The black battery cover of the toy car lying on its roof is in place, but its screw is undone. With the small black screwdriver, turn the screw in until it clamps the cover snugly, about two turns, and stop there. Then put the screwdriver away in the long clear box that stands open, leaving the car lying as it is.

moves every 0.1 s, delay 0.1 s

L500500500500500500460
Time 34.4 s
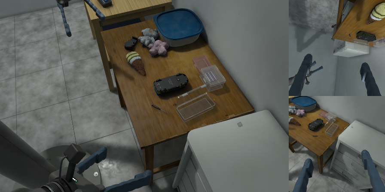C556 R484634293558562553580470447124e410564190 L443636422547550428585496553124e329612472

L503501498502502498460
L507504494506504496460
L514507489512508493460
L519510484517511490460
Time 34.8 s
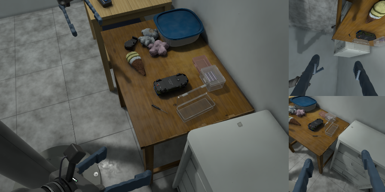C556 R484634293558562553580470447124e410564190 L444637421547552428586492550085e330613472

L525513479521515487460
L529515475525519485460e548522492
L533517472527522484470
L535518471528525484500
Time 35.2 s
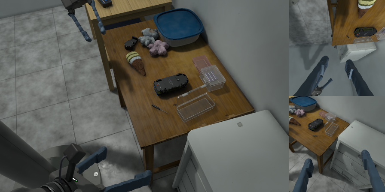C556 R484634293558562553579470447124e410564190 L453642414542562434590468528039e342617471

L536518471528526485500
L535518472528527486500
L535518471527528487500e563512476
L535518471526530488500e563510473
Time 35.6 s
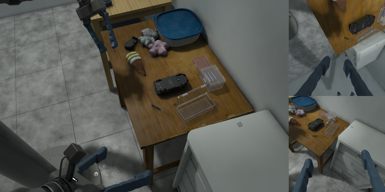C556 R484634293558562553579470447124e410564190 L465648404536575444585449486036e363624465

L535518471525531489500e562506470
L535517471525532490500e560501468
L535517471524533491500e559498466
L535518471523534492500e557496463
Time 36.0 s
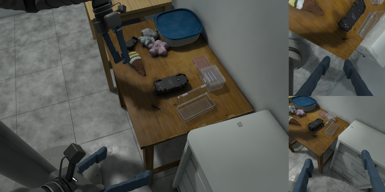C556 R484634293558562553579470447124e410564190 L477654393527586456564450442036e385626455

L534519472522534494500e554493461
L534521473521535495500e551492458
L533523473520536496500e548490455
L532526474520536498500e544490452
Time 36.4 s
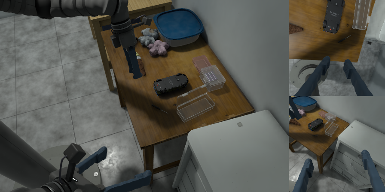C556 R484634293558562553579470447124e410564190 L489661384518594470529466411036e404624442

L530529476519537499500
L528532479518537500500
L525536483516537502500
L521540486515537503500
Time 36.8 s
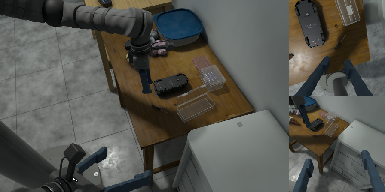C556 R484634293558562553579470447124e410564190 L499671376509599485486486402036e418620425

L517540489513534503500
L513538492510529503500
L511533494507520502500
L510528495
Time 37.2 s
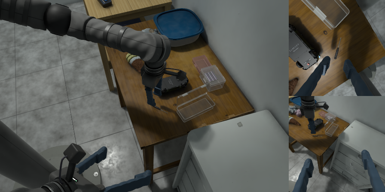C556 R484634293558562553579470447124e410564190 L505684372500600498450498414036e427615407

L507520497
hold
hold
hold
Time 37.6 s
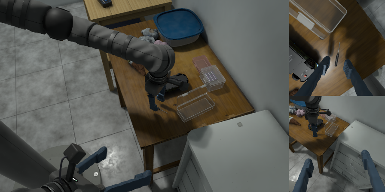C556 R484634293558562553580470447124e410564190 L507691371500600500445500417036e429613399

L500501500
L500501500500500500480
L500505500
L499511499
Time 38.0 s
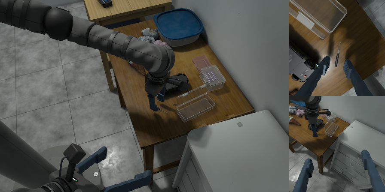C556 R484634293558562553580470447124e410564190 L507691371500600500445500417036e429613399

L499516500
L499518500
L500516500
L500513500500500500492
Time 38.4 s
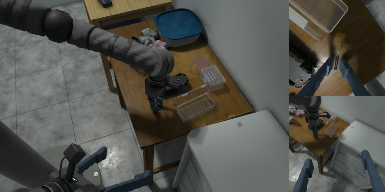C556 R484634293558562553580470447124e410564190 L506696371500600500445500417016e429614397

L500509499
L500505500
L496503499500496500500
L491503497500490500500
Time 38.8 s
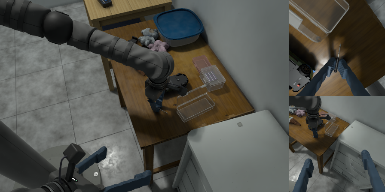C556 R484633293558562553580470447124e410564190 L507698371500600500445500417007e429613395

L483503493500481500500
L476503490500472500500
L470503488499466500500
L468503488499463500500
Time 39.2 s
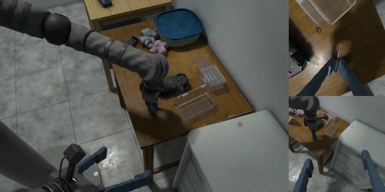C556 R484634293558562553580470447124e410564190 L501698368501600500466501406007e426618399

L466503488499462501500e479524516
L466503488500462501500
L467503488500465502500
L469503488499471502500
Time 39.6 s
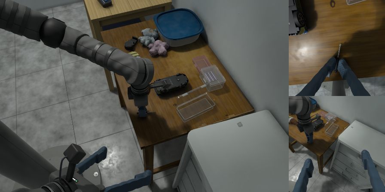C556 R484634293558562553580470447124e410564190 L491698365501600500509500400007e419627406

L473503490499480501500
L479503492500489501500
L485503494
hold
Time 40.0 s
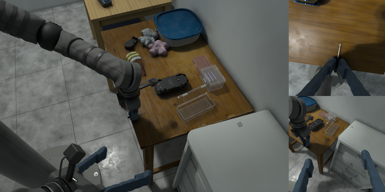C556 R484634293558562553580470447124e410564190 L482698361501600500531500405007e413633408

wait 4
L499502501500500500529
hold
hold
hold
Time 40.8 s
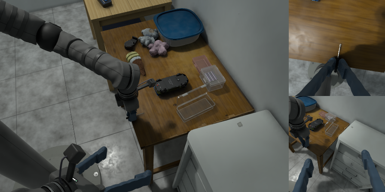C556 R484634293558562553580470447124e410564190 L481698361500600500532500405007e412634408

hold
hold
L498504504
hold
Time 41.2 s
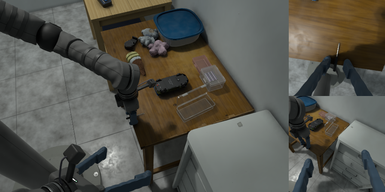C556 R484634293558562553580470447124e410564190 L481697360501600500532499405034e413633408

L499503504
L499495504
L499487504500497499500
L499482501501488493500
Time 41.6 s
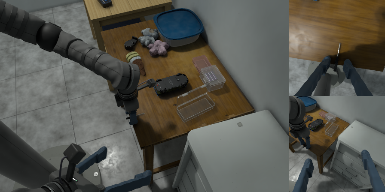C556 R484634293558562553580470447124e410564190 L481697360500600500532500405036e412633408

L499482500503478487500
L497486498503470482500
L495488498502466479500
L493490498499465477500
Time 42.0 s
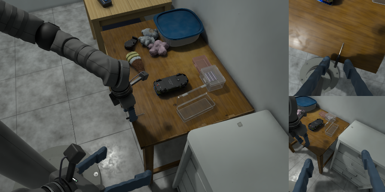C556 R484634293558562553580470447124e410564190 L480692361512599504551497414036e409636411

L491492497497465475500
L490494497495465474500
L489494495493466474500
L489495494491467473500e450531479
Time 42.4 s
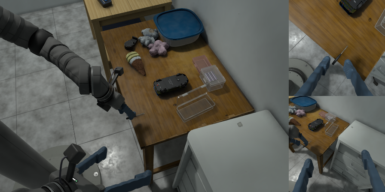C556 R484634293558562553580470447124e410564190 L478689360537592511578477442036e398644412

L489496495489468473500e440533470
L489500496487470472500e434532465
L491503498486471471500e434525467
L494507499485473471500e437519469
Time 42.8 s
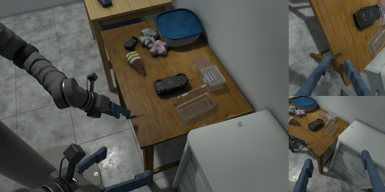C556 R484634293558562553580470447124e410564190 L474687358558580518581446478036e379655404

L497510499484476472500e443513470
L501515500487483477500e455508473
L504519501491489483500e465504474
L505520502e479501479
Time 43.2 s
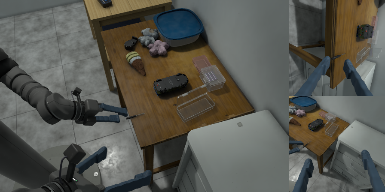C556 R484634293558562553580470447124e410564190 L472690358574563525562422513036e360660393

L504519501e489500486
L503513502
hold
L501502500500500500500
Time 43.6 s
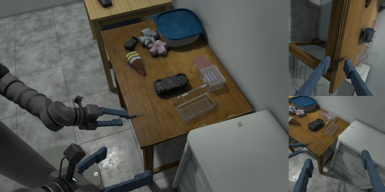C556 R484634293558562553580470447124e410564190 L474697358578558526555418518036e354661388

L500501500
hold
L501500500
L505500501
L511499503e505499492
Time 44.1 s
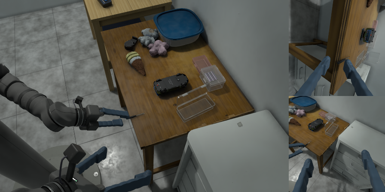C556 R484634293558562553580470447124e410564190 L474697358578558526555418518036e354661388

L516500504e506499487
L517499505500499500500e505498483
L514495503e504498484
L510489503e501498485
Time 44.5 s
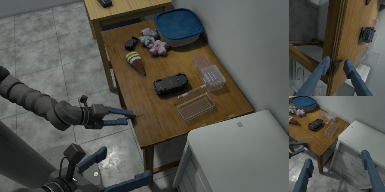C556 R484634293558562553580470447124e410564190 L479697360577558527555418519036e356660384

L506484502e497498484
L504482502
L502483501
L501486500500500500464
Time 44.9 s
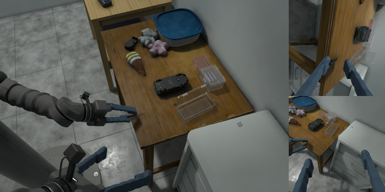C556 R484634293558562553580470447124e410564190 L482692360577558526554418519036e356659379

hold
L500496500
hold
hold
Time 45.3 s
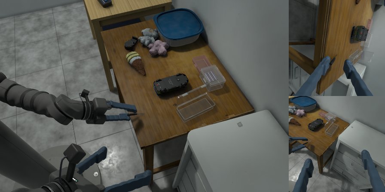C556 R484634293558562553580470447124e410564190 L482689360577558526554418519034e356659377

hold
hold
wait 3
R502503509501500500460 L501493503500505500500e496501506
R505507518502501500460 L501484506500511500500
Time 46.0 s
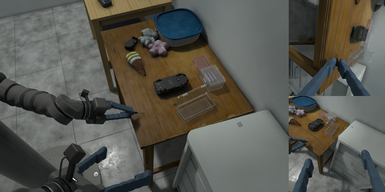C556 R484634293558562553580470447124e410564190 L482689360577558526554418519006e356659378

R508513532504501501460 L502474511500518503500
R512516542505502501460 L504466514500524507500
R514520553506502501460 L509458518501529512500e529499548
R516523560507502501460 L514452521502532516500e549494546
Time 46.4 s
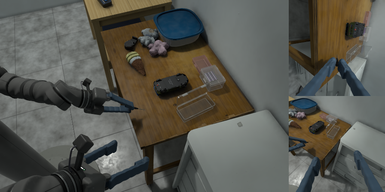C556 R487637302558560554579473445084e413584192 L482682363579560513559420509006e356660386

R517525566508502501460 L524452526503530519500e570485536
R518526568508503502460 L534456531505526521500e584476523
R518526570508503502476 L544466536505517522500e593466509
R518526570508503502500 L551476539506508523500e594456500
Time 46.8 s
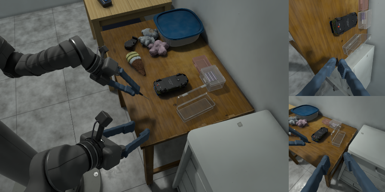C556 R493645323559556558578479441026e421616209 L490666372566575490573433484006e376657399

R518527570508502501500 L556484539504496524500e591446493
R518526569509502501500 L557489538504487524500e586437491
R516525565508502502500 L552494535502482522500e575434494
R515523560508502502500 L546499532501482519500e564432500
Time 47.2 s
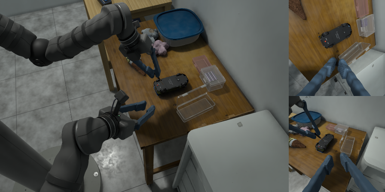C556 R499654348559552562577487438019e426636233 L508660385542591493588458479006e407639398

R514522556507502502500 L540506528500483516500e552432505
R516523556507502501500 L533513523499485513500
R517524557507502501500 L525520519499487511500
R520528558507502501500 L517522515499490506500
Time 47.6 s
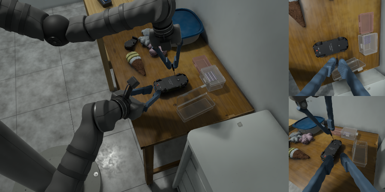C556 R505662368559548565576494435019e428644253 L523661395521598500598479497006e428615398

R522530557506501501500 L511521512500493502500
R523531550 L506515507
R523529540
R520525527 L501503501
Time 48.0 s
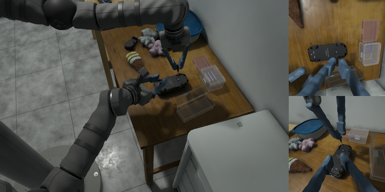C556 R512672388559544567575499434019e430646272 L528667399515599500599485507006e434602399

R516520517
R511513509
hold
R502502500
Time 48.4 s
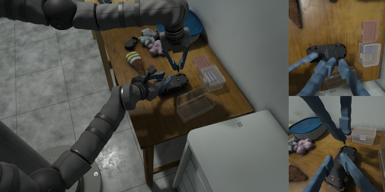C556 R518679396559544567575500434019e434644282 L528668399516599501598484507006e434603399

hold
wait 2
R499505500e495503503 L500502500
R499509500 L499503500
R498514500 L499504500
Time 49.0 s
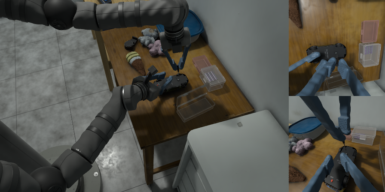C556 R518680396560544567575499434019e433644283 L528668399516599501598484507006e434603399

R499514500e499501502 L499505500
R499513500e501499501
R500510500e503498500 L499504500
Re503498499
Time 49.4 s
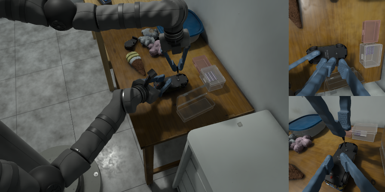C556 R518684396560544567575500434019e432644284 L528670399516599501598484507006e434604399

hold
hold
hold
L501502500
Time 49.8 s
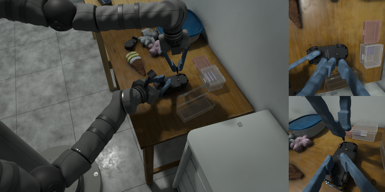C556 R518685396560543567575499434018e433644284 L527670399516599501598484507006e433604399

L501504500
L501504500
hold
hold
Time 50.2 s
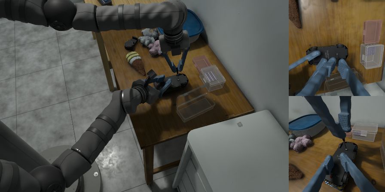C556 R518685396560543567575499434018e433644284 L527671399516599501598484507006e434603399

hold
L500503500
L500505500500504500500
L500506500503523501500
L500503501507545501500
L500503501510562501500
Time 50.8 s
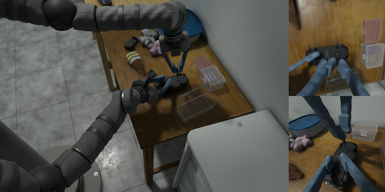C556 R518685396560543567575499434018e433644284 L528672399516599500599484500006e434603399

L500503501511569500500
L500503501511571500500
L500503501512571501500
R500505499500501501500 L500502501512571501500
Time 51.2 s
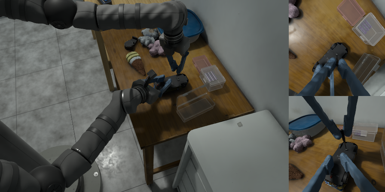C556 R518685396560543568575499434018e433644284 L528672399516599500571488431006e434603400

L500502501512571501500
L499502501511571501500
L500503501511571501500
L500503501512571500500
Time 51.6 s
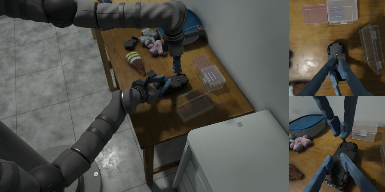C556 R518685396560543567575500433018e433644284 L528672399516599500496501400006e434602401

L500503501512571500500
L500503501512571500500
L500502501512571501500
L500502501512571501500
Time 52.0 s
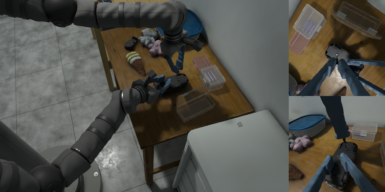C556 R518685396560543567575500433018e433644284 L528672399516599500424513437006e434602402

L500503501512571501500
L500503501512571501500
L500503500512571501500
L500502500511571501500e501496505
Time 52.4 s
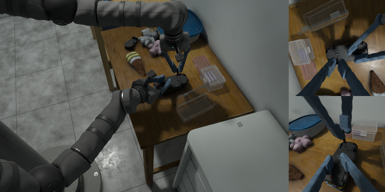C556 R518685396560543567575500433018e433644284 L528672399516599500403516516006e435600402

L500502500511571501500
L500503501511571500500
L500502500511567500500
L499497500508548500500
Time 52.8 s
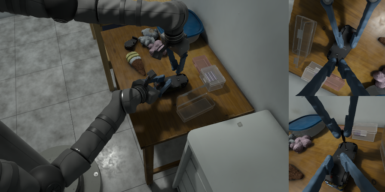C556 R518685396560543567575500433018e433644284 L528672399516599500447508585006e435599403

L499493500504522500500
L499492501497486500500
L499495501492457500500
L500498500490438500500
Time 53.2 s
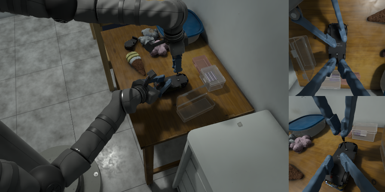C556 R518685396560543567575500433018e433644284 L528670399516599501480503598006e434601405

L500500500489431500500
L500500500489430500500
L500501501489430500500
L500501501489430500500
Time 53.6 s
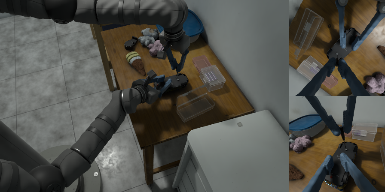C556 R518685396560543567575500433018e433644284 L527670399516599500418513556006e434601404

L499501500489430500500
L499500500489429499500
L499500500489429499500
L500500500489429499500e499502500
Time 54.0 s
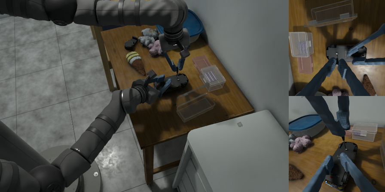C556 R518685396560543567575500433018e433644284 L527670399516599500404515476006e434602403

L500500500488430500500
L500500500488430500500
L500500500488430500500
L500501500489429500500
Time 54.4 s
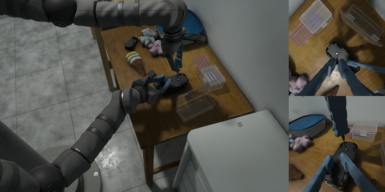C556 R518685396560543567575500433018e433644284 L527670399516599500455508411006e434603403

L500501500489429500500
L500501500489429499500
L500500499489430499500
L500500499489430499500
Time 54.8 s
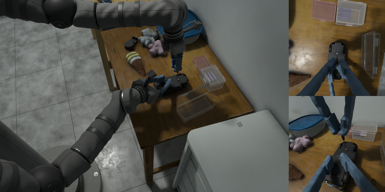C556 R518685396560543567575500433018e433644284 L527670399515599500536495407006e434603401

L500500500489430499500
L501500500489429499500
L501500500489433499500
L501500499492453500500
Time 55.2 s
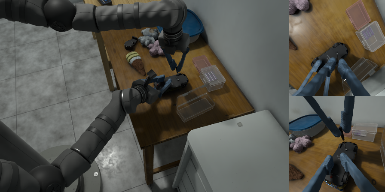C556 R518685396560543567575500433018e433644284 L527670399516599501593485465006e433605399

L500501500496475500500
hold
hold
L500500500
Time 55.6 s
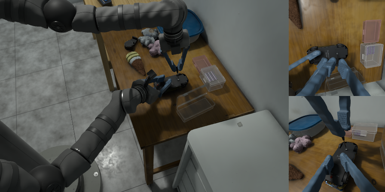C556 R518685396560543567575500433018e433644284 L527670399516599501599484507006e433604398

hold
hold
L501503500
L501506501
hold
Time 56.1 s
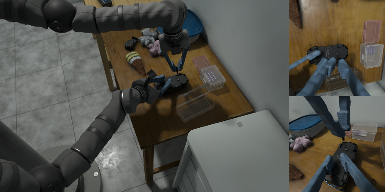C556 R518685396560543567575500433018e433644284 L527671399516599501599484507006e433604397

hold
hold
hold
L501503500
L501505500500503500500
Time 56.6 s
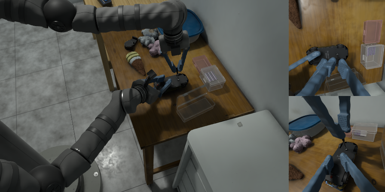C556 R518685396560543567575500433018e433644284 L527672399516599501599484507006e434604398

L501505500504523500500
L501503500507546500500
L500503501510564501500
L500503501511570501500
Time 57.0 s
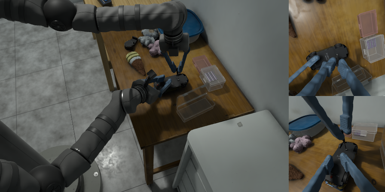C556 R518685396560543567575500433018e433644284 L528672399516599500596484475006e434603398

L500503501512572501500
L500503501512572501500
L500503501512572501500e500498507
L500503501512572501500
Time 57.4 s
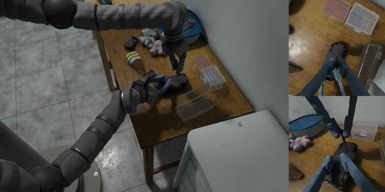C556 R518685396560543567575500433018e433644284 L528672399516599501545493411006e434602399

L500503501512573501500
L500503501511573501500
L500502501511573501500
L500502501512572501500
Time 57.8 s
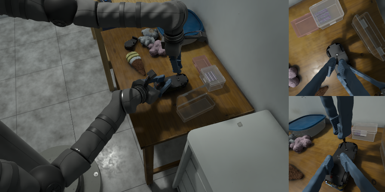C556 R518685396560543567575500433018e433644284 L528672399516599500462506408006e435601401

L500502500512572500500
L500502500512572500500
L500502500512573501500
L501502500512573501500
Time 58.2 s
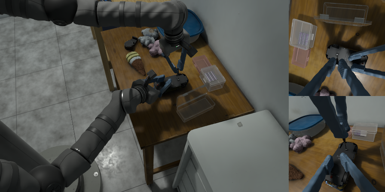C556 R518685396560543567575500433018e433644284 L528672399516599500406515469006e434601402

L501502499512572501500
L500502499512572500500
L500503499512572500500
L500503500512572500500
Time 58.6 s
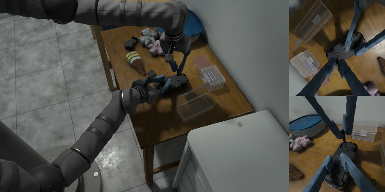C556 R518685396560543567575500433018e433644284 L528672399516599501416513552006e435599402

L500502500511572501500
L499502500511568501500
L499497500508549501500
L498493500504522500500
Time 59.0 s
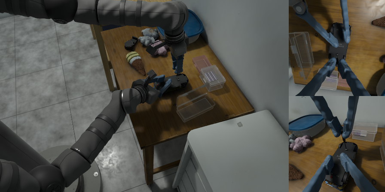C556 R518685396560543567575500433018e433644284 L528672399516599500482502598006e435599402

L499492500497485500500
L499495500492456500500
L500499501489437500500e500499501
L500500501489430500500
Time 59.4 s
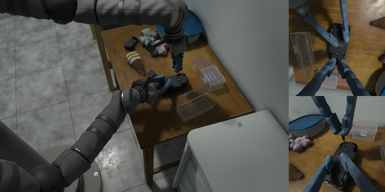C556 R518685396560543567575500433018e433644284 L528670399516599500464506593006e434601404

L500500501489429500500
L500500501489428500500
L500501500489428500500
L500501501489428500500
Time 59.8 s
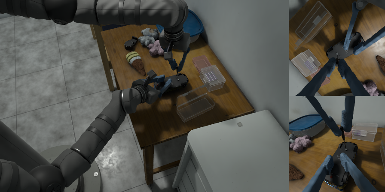C556 R518685396560543567575500433018e433644284 L528670399516599500407515534006e434601404

L500501500489429499500
L500500501489429499500
L499500501489428499500
L499500501488428499500
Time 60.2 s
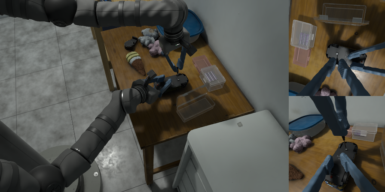C556 R518685396560543567575500433018e433644284 L527670399516599501414514451006e434602402

L499500500488428500500
L499501500488428500500
L500500499488428500500
L500501499489428499500e499503498
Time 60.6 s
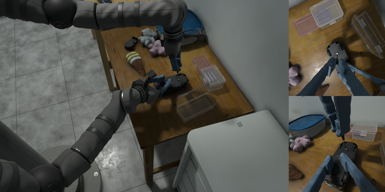C556 R518685396560543567575500433018e433644284 L527670399516599500481503402006e434603401

L500500499489428499500
L500500500489428499500
L500500500488428499500
L500500499488428499500
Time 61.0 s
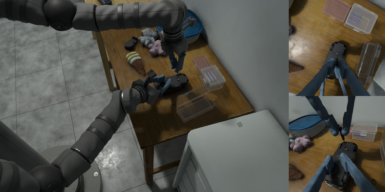C556 R518685396560543567575500433018e433644284 L527670399516599501561491422006e433604400

L500500499488429499500
L500500499489433500500
L500501500492452500500
L500501500496474500500
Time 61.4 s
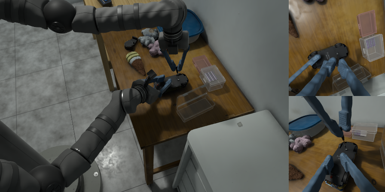C556 R518685396560543567575500433018e433644284 L527670399516599500599484493006e433605397

hold
hold
hold
L501503500
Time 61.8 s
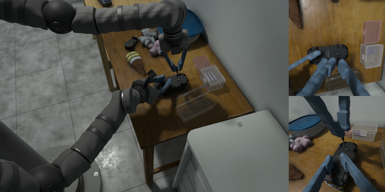C556 R518685396560543567575500433018e433644284 L527670399516599501598484507006e433605397

L502505500
L502505500
hold
hold
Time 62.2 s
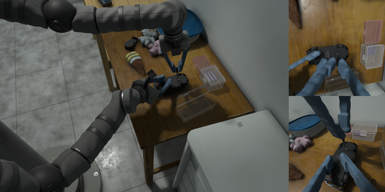C556 R518685396560543567575500433018e433644284 L527672399516599501599484507006e434604397

hold
L501504500
L501506500500503500500
L501506500503521500500
L500504501507542500500
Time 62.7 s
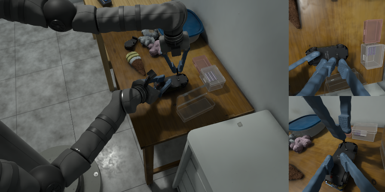C556 R518685396560543567575500433018e433644284 L528672399516599500599484505006e434603397

L500504501509557501500
L499504501510563501500
L499504501511565501500
L499504501511566501500
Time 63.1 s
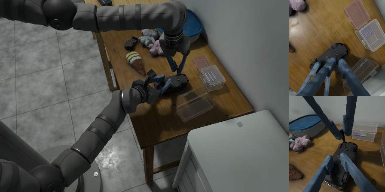C556 R518685396560543567575500433018e433644284 L528672399516599500582487444006e434602398

L499504502511566501500
L500504502511565501500
L500504502510565501500
L500504501510565501500
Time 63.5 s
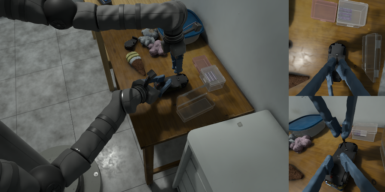C556 R518685396560543567575500433018e433644284 L528672399516599501519498402006e434602399

L500504501511566501500
L500504501511566501500
L500504500511566501500
L500504500511565501500
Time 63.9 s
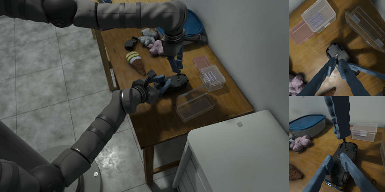C556 R518685396560543567575500433018e433644284 L528672399516599500445509417006e435601400

L500504500511565501500
L500504501511565501500
L500504501511566501500
L499504501510566501500
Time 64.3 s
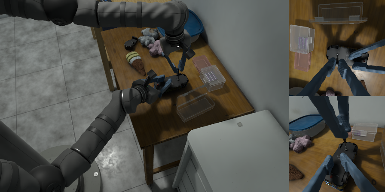C556 R518685396560543567575500433018e433644284 L528672399516599501403516480006e435599400

L499504500510566500500
L500504500510565500500
L500504500511565500500
L500503500511565501500e500497504
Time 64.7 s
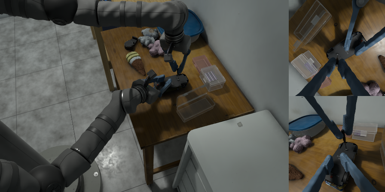C556 R518685397560543567575499433019e433644284 L528672399516599500417514555006e435599401

L499504499511566501500
L499503500510562501500
L498498500507545501500
L497493500
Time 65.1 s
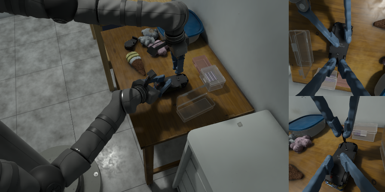C556 R518685396560543567575500433018e433644284 L528672399516599501476503597006e435598402

L497492500
L498494500500502500500
L500498500
hold
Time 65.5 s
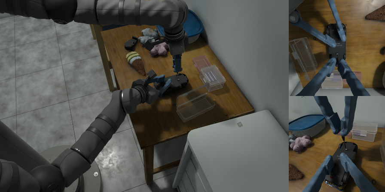C556 R518685396560543567575500433018e433644284 L528670399516599500489501599006e434601404

hold
R498495496 L502491498
R495485492 L503481496500499499500
R489473483 L504471494500491497500
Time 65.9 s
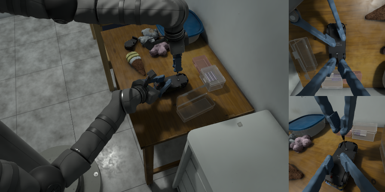C556 R517684396560544567574500433019e433644284 L528669398516599500489501599006e434600404

R483467474 L503466492499482494500
R476469460 L504465488497471489500
R470473448 L506466483495463486500
R466476439499501502500e480503436 L511473476492458483500
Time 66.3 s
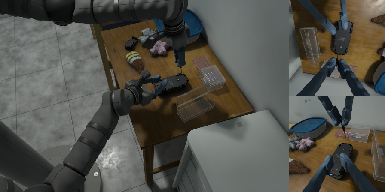C556 R511674386560544567574500433019e431645272 L529657395524597503467505594006e433604406

R465477435497502503500e478499436 L515480471490456482500
R469476432496503505500e481493438 L519489467488456480500
R475475430495504505500 L521495465487457480500
R483473428495505505500 L522499464485458479500
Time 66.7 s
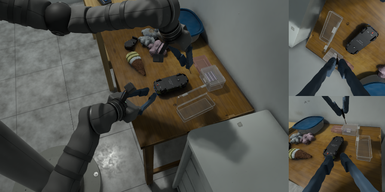C556 R500666364560548564572500431019e424645251 L534651386541591509428526565006e430611402

R487473428495505505500 L522501463483459478500
R490472428495505505500e495464439 L522503463480461477500
R491473429495504505500e494459440 L522507464479463476500
R493475435495504505500 L521519468481469479500
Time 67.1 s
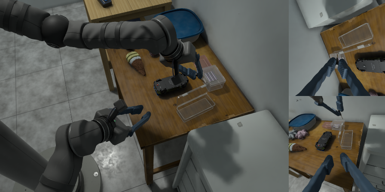C556 R495656339561555557568501427019e421636230 L542651373557581515418555518006e428615393

R494478443496503504500 L518533473484475482500
R495482454496503503500 L512544484489485489500
R496486464497503502500 L505548494494493494500
R497491478498502502500 L500543501
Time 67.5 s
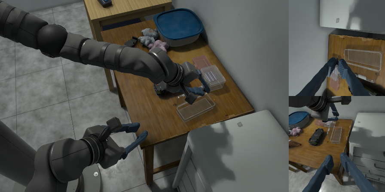C556 R492649321560560552565500424019e419622212 L548662364567572519430569485006e427617384

R499496489 L498533502
L499519502
hold
hold
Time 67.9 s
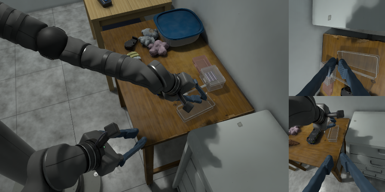C556 R492647316560562551564500424019e418616208 L547673365568571518431570484006e426618383

L500500500
hold
L500501500
L500507500
L500514501
L499521501
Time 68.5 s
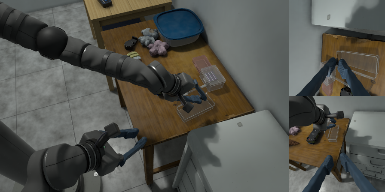C556 R492647316560562551564500424019e418616208 L547674365568571518430570484006e426618383

L499523502
L499523501
L500520501
L500515500
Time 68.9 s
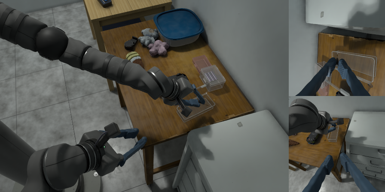C556 R492647316560562551564500424019e418616208 L547681366568571518430570484006e426617381

L500511501500500500540
L499506500500500500540
L500503500500500500540
L500501500500500500540
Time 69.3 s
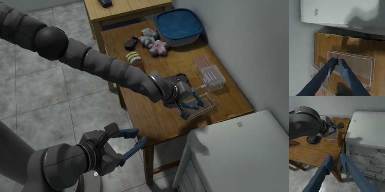C556 R492647316560562551564500424019e418616208 L547685366568571518430570484006e427615379

L500500500500500500540
L500500500500500500540
L500500500500500500540
L500500500500500500540
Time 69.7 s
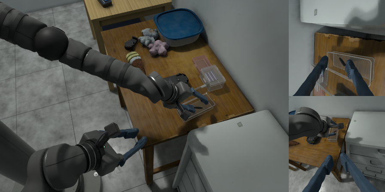C556 R492647316560562551564500424019e418616208 L547686366568571518430570484046e427615379

L500499500500500500540
L500500500500500500533
hold
hold
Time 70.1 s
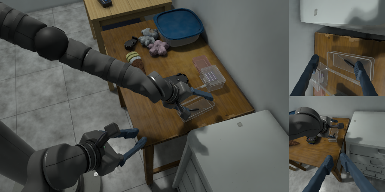C556 R492648316560562551564500424019e418616208 L547685366568571518430570484099e427615379

hold
hold
L498488498
L495475495
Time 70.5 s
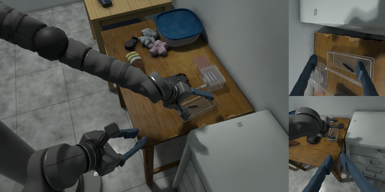C556 R492648316560562551564500424019e418616208 L547686366568571518430570484100e427615379

L489459492
L482449490e485525515
L473441488
L467438488
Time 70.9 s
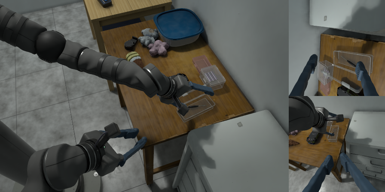C556 R492647316560562551565500424019e418616208 L543672363568571518430570484100e423622383

L465441487
L467447489e488513495
L473458491e495506498
L480469493e499502499
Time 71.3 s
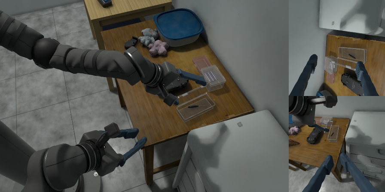C556 R492648316560562551565500424019e418616208 L531652359568571518431570484100e417630384

L489483496
hold
L499498499
hold
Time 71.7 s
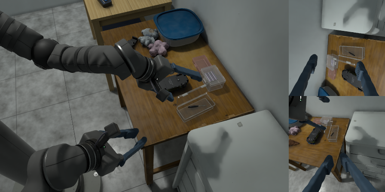C556 R492648316560562551564500424019e418616208 L527646357568571518431570484100e416631384

hold
hold
hold
hold
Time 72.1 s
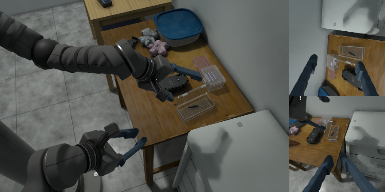C556 R492648316560562551564500424019e418616208 L527645357568571518430570484100e416630384

hold
hold
hold
hold
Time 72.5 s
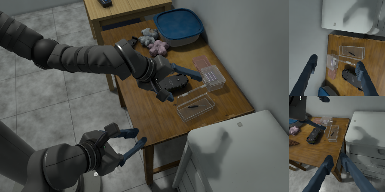C556 R492647316560562551564500424019e418616208 L527645357568571518430570484100e416630384

done
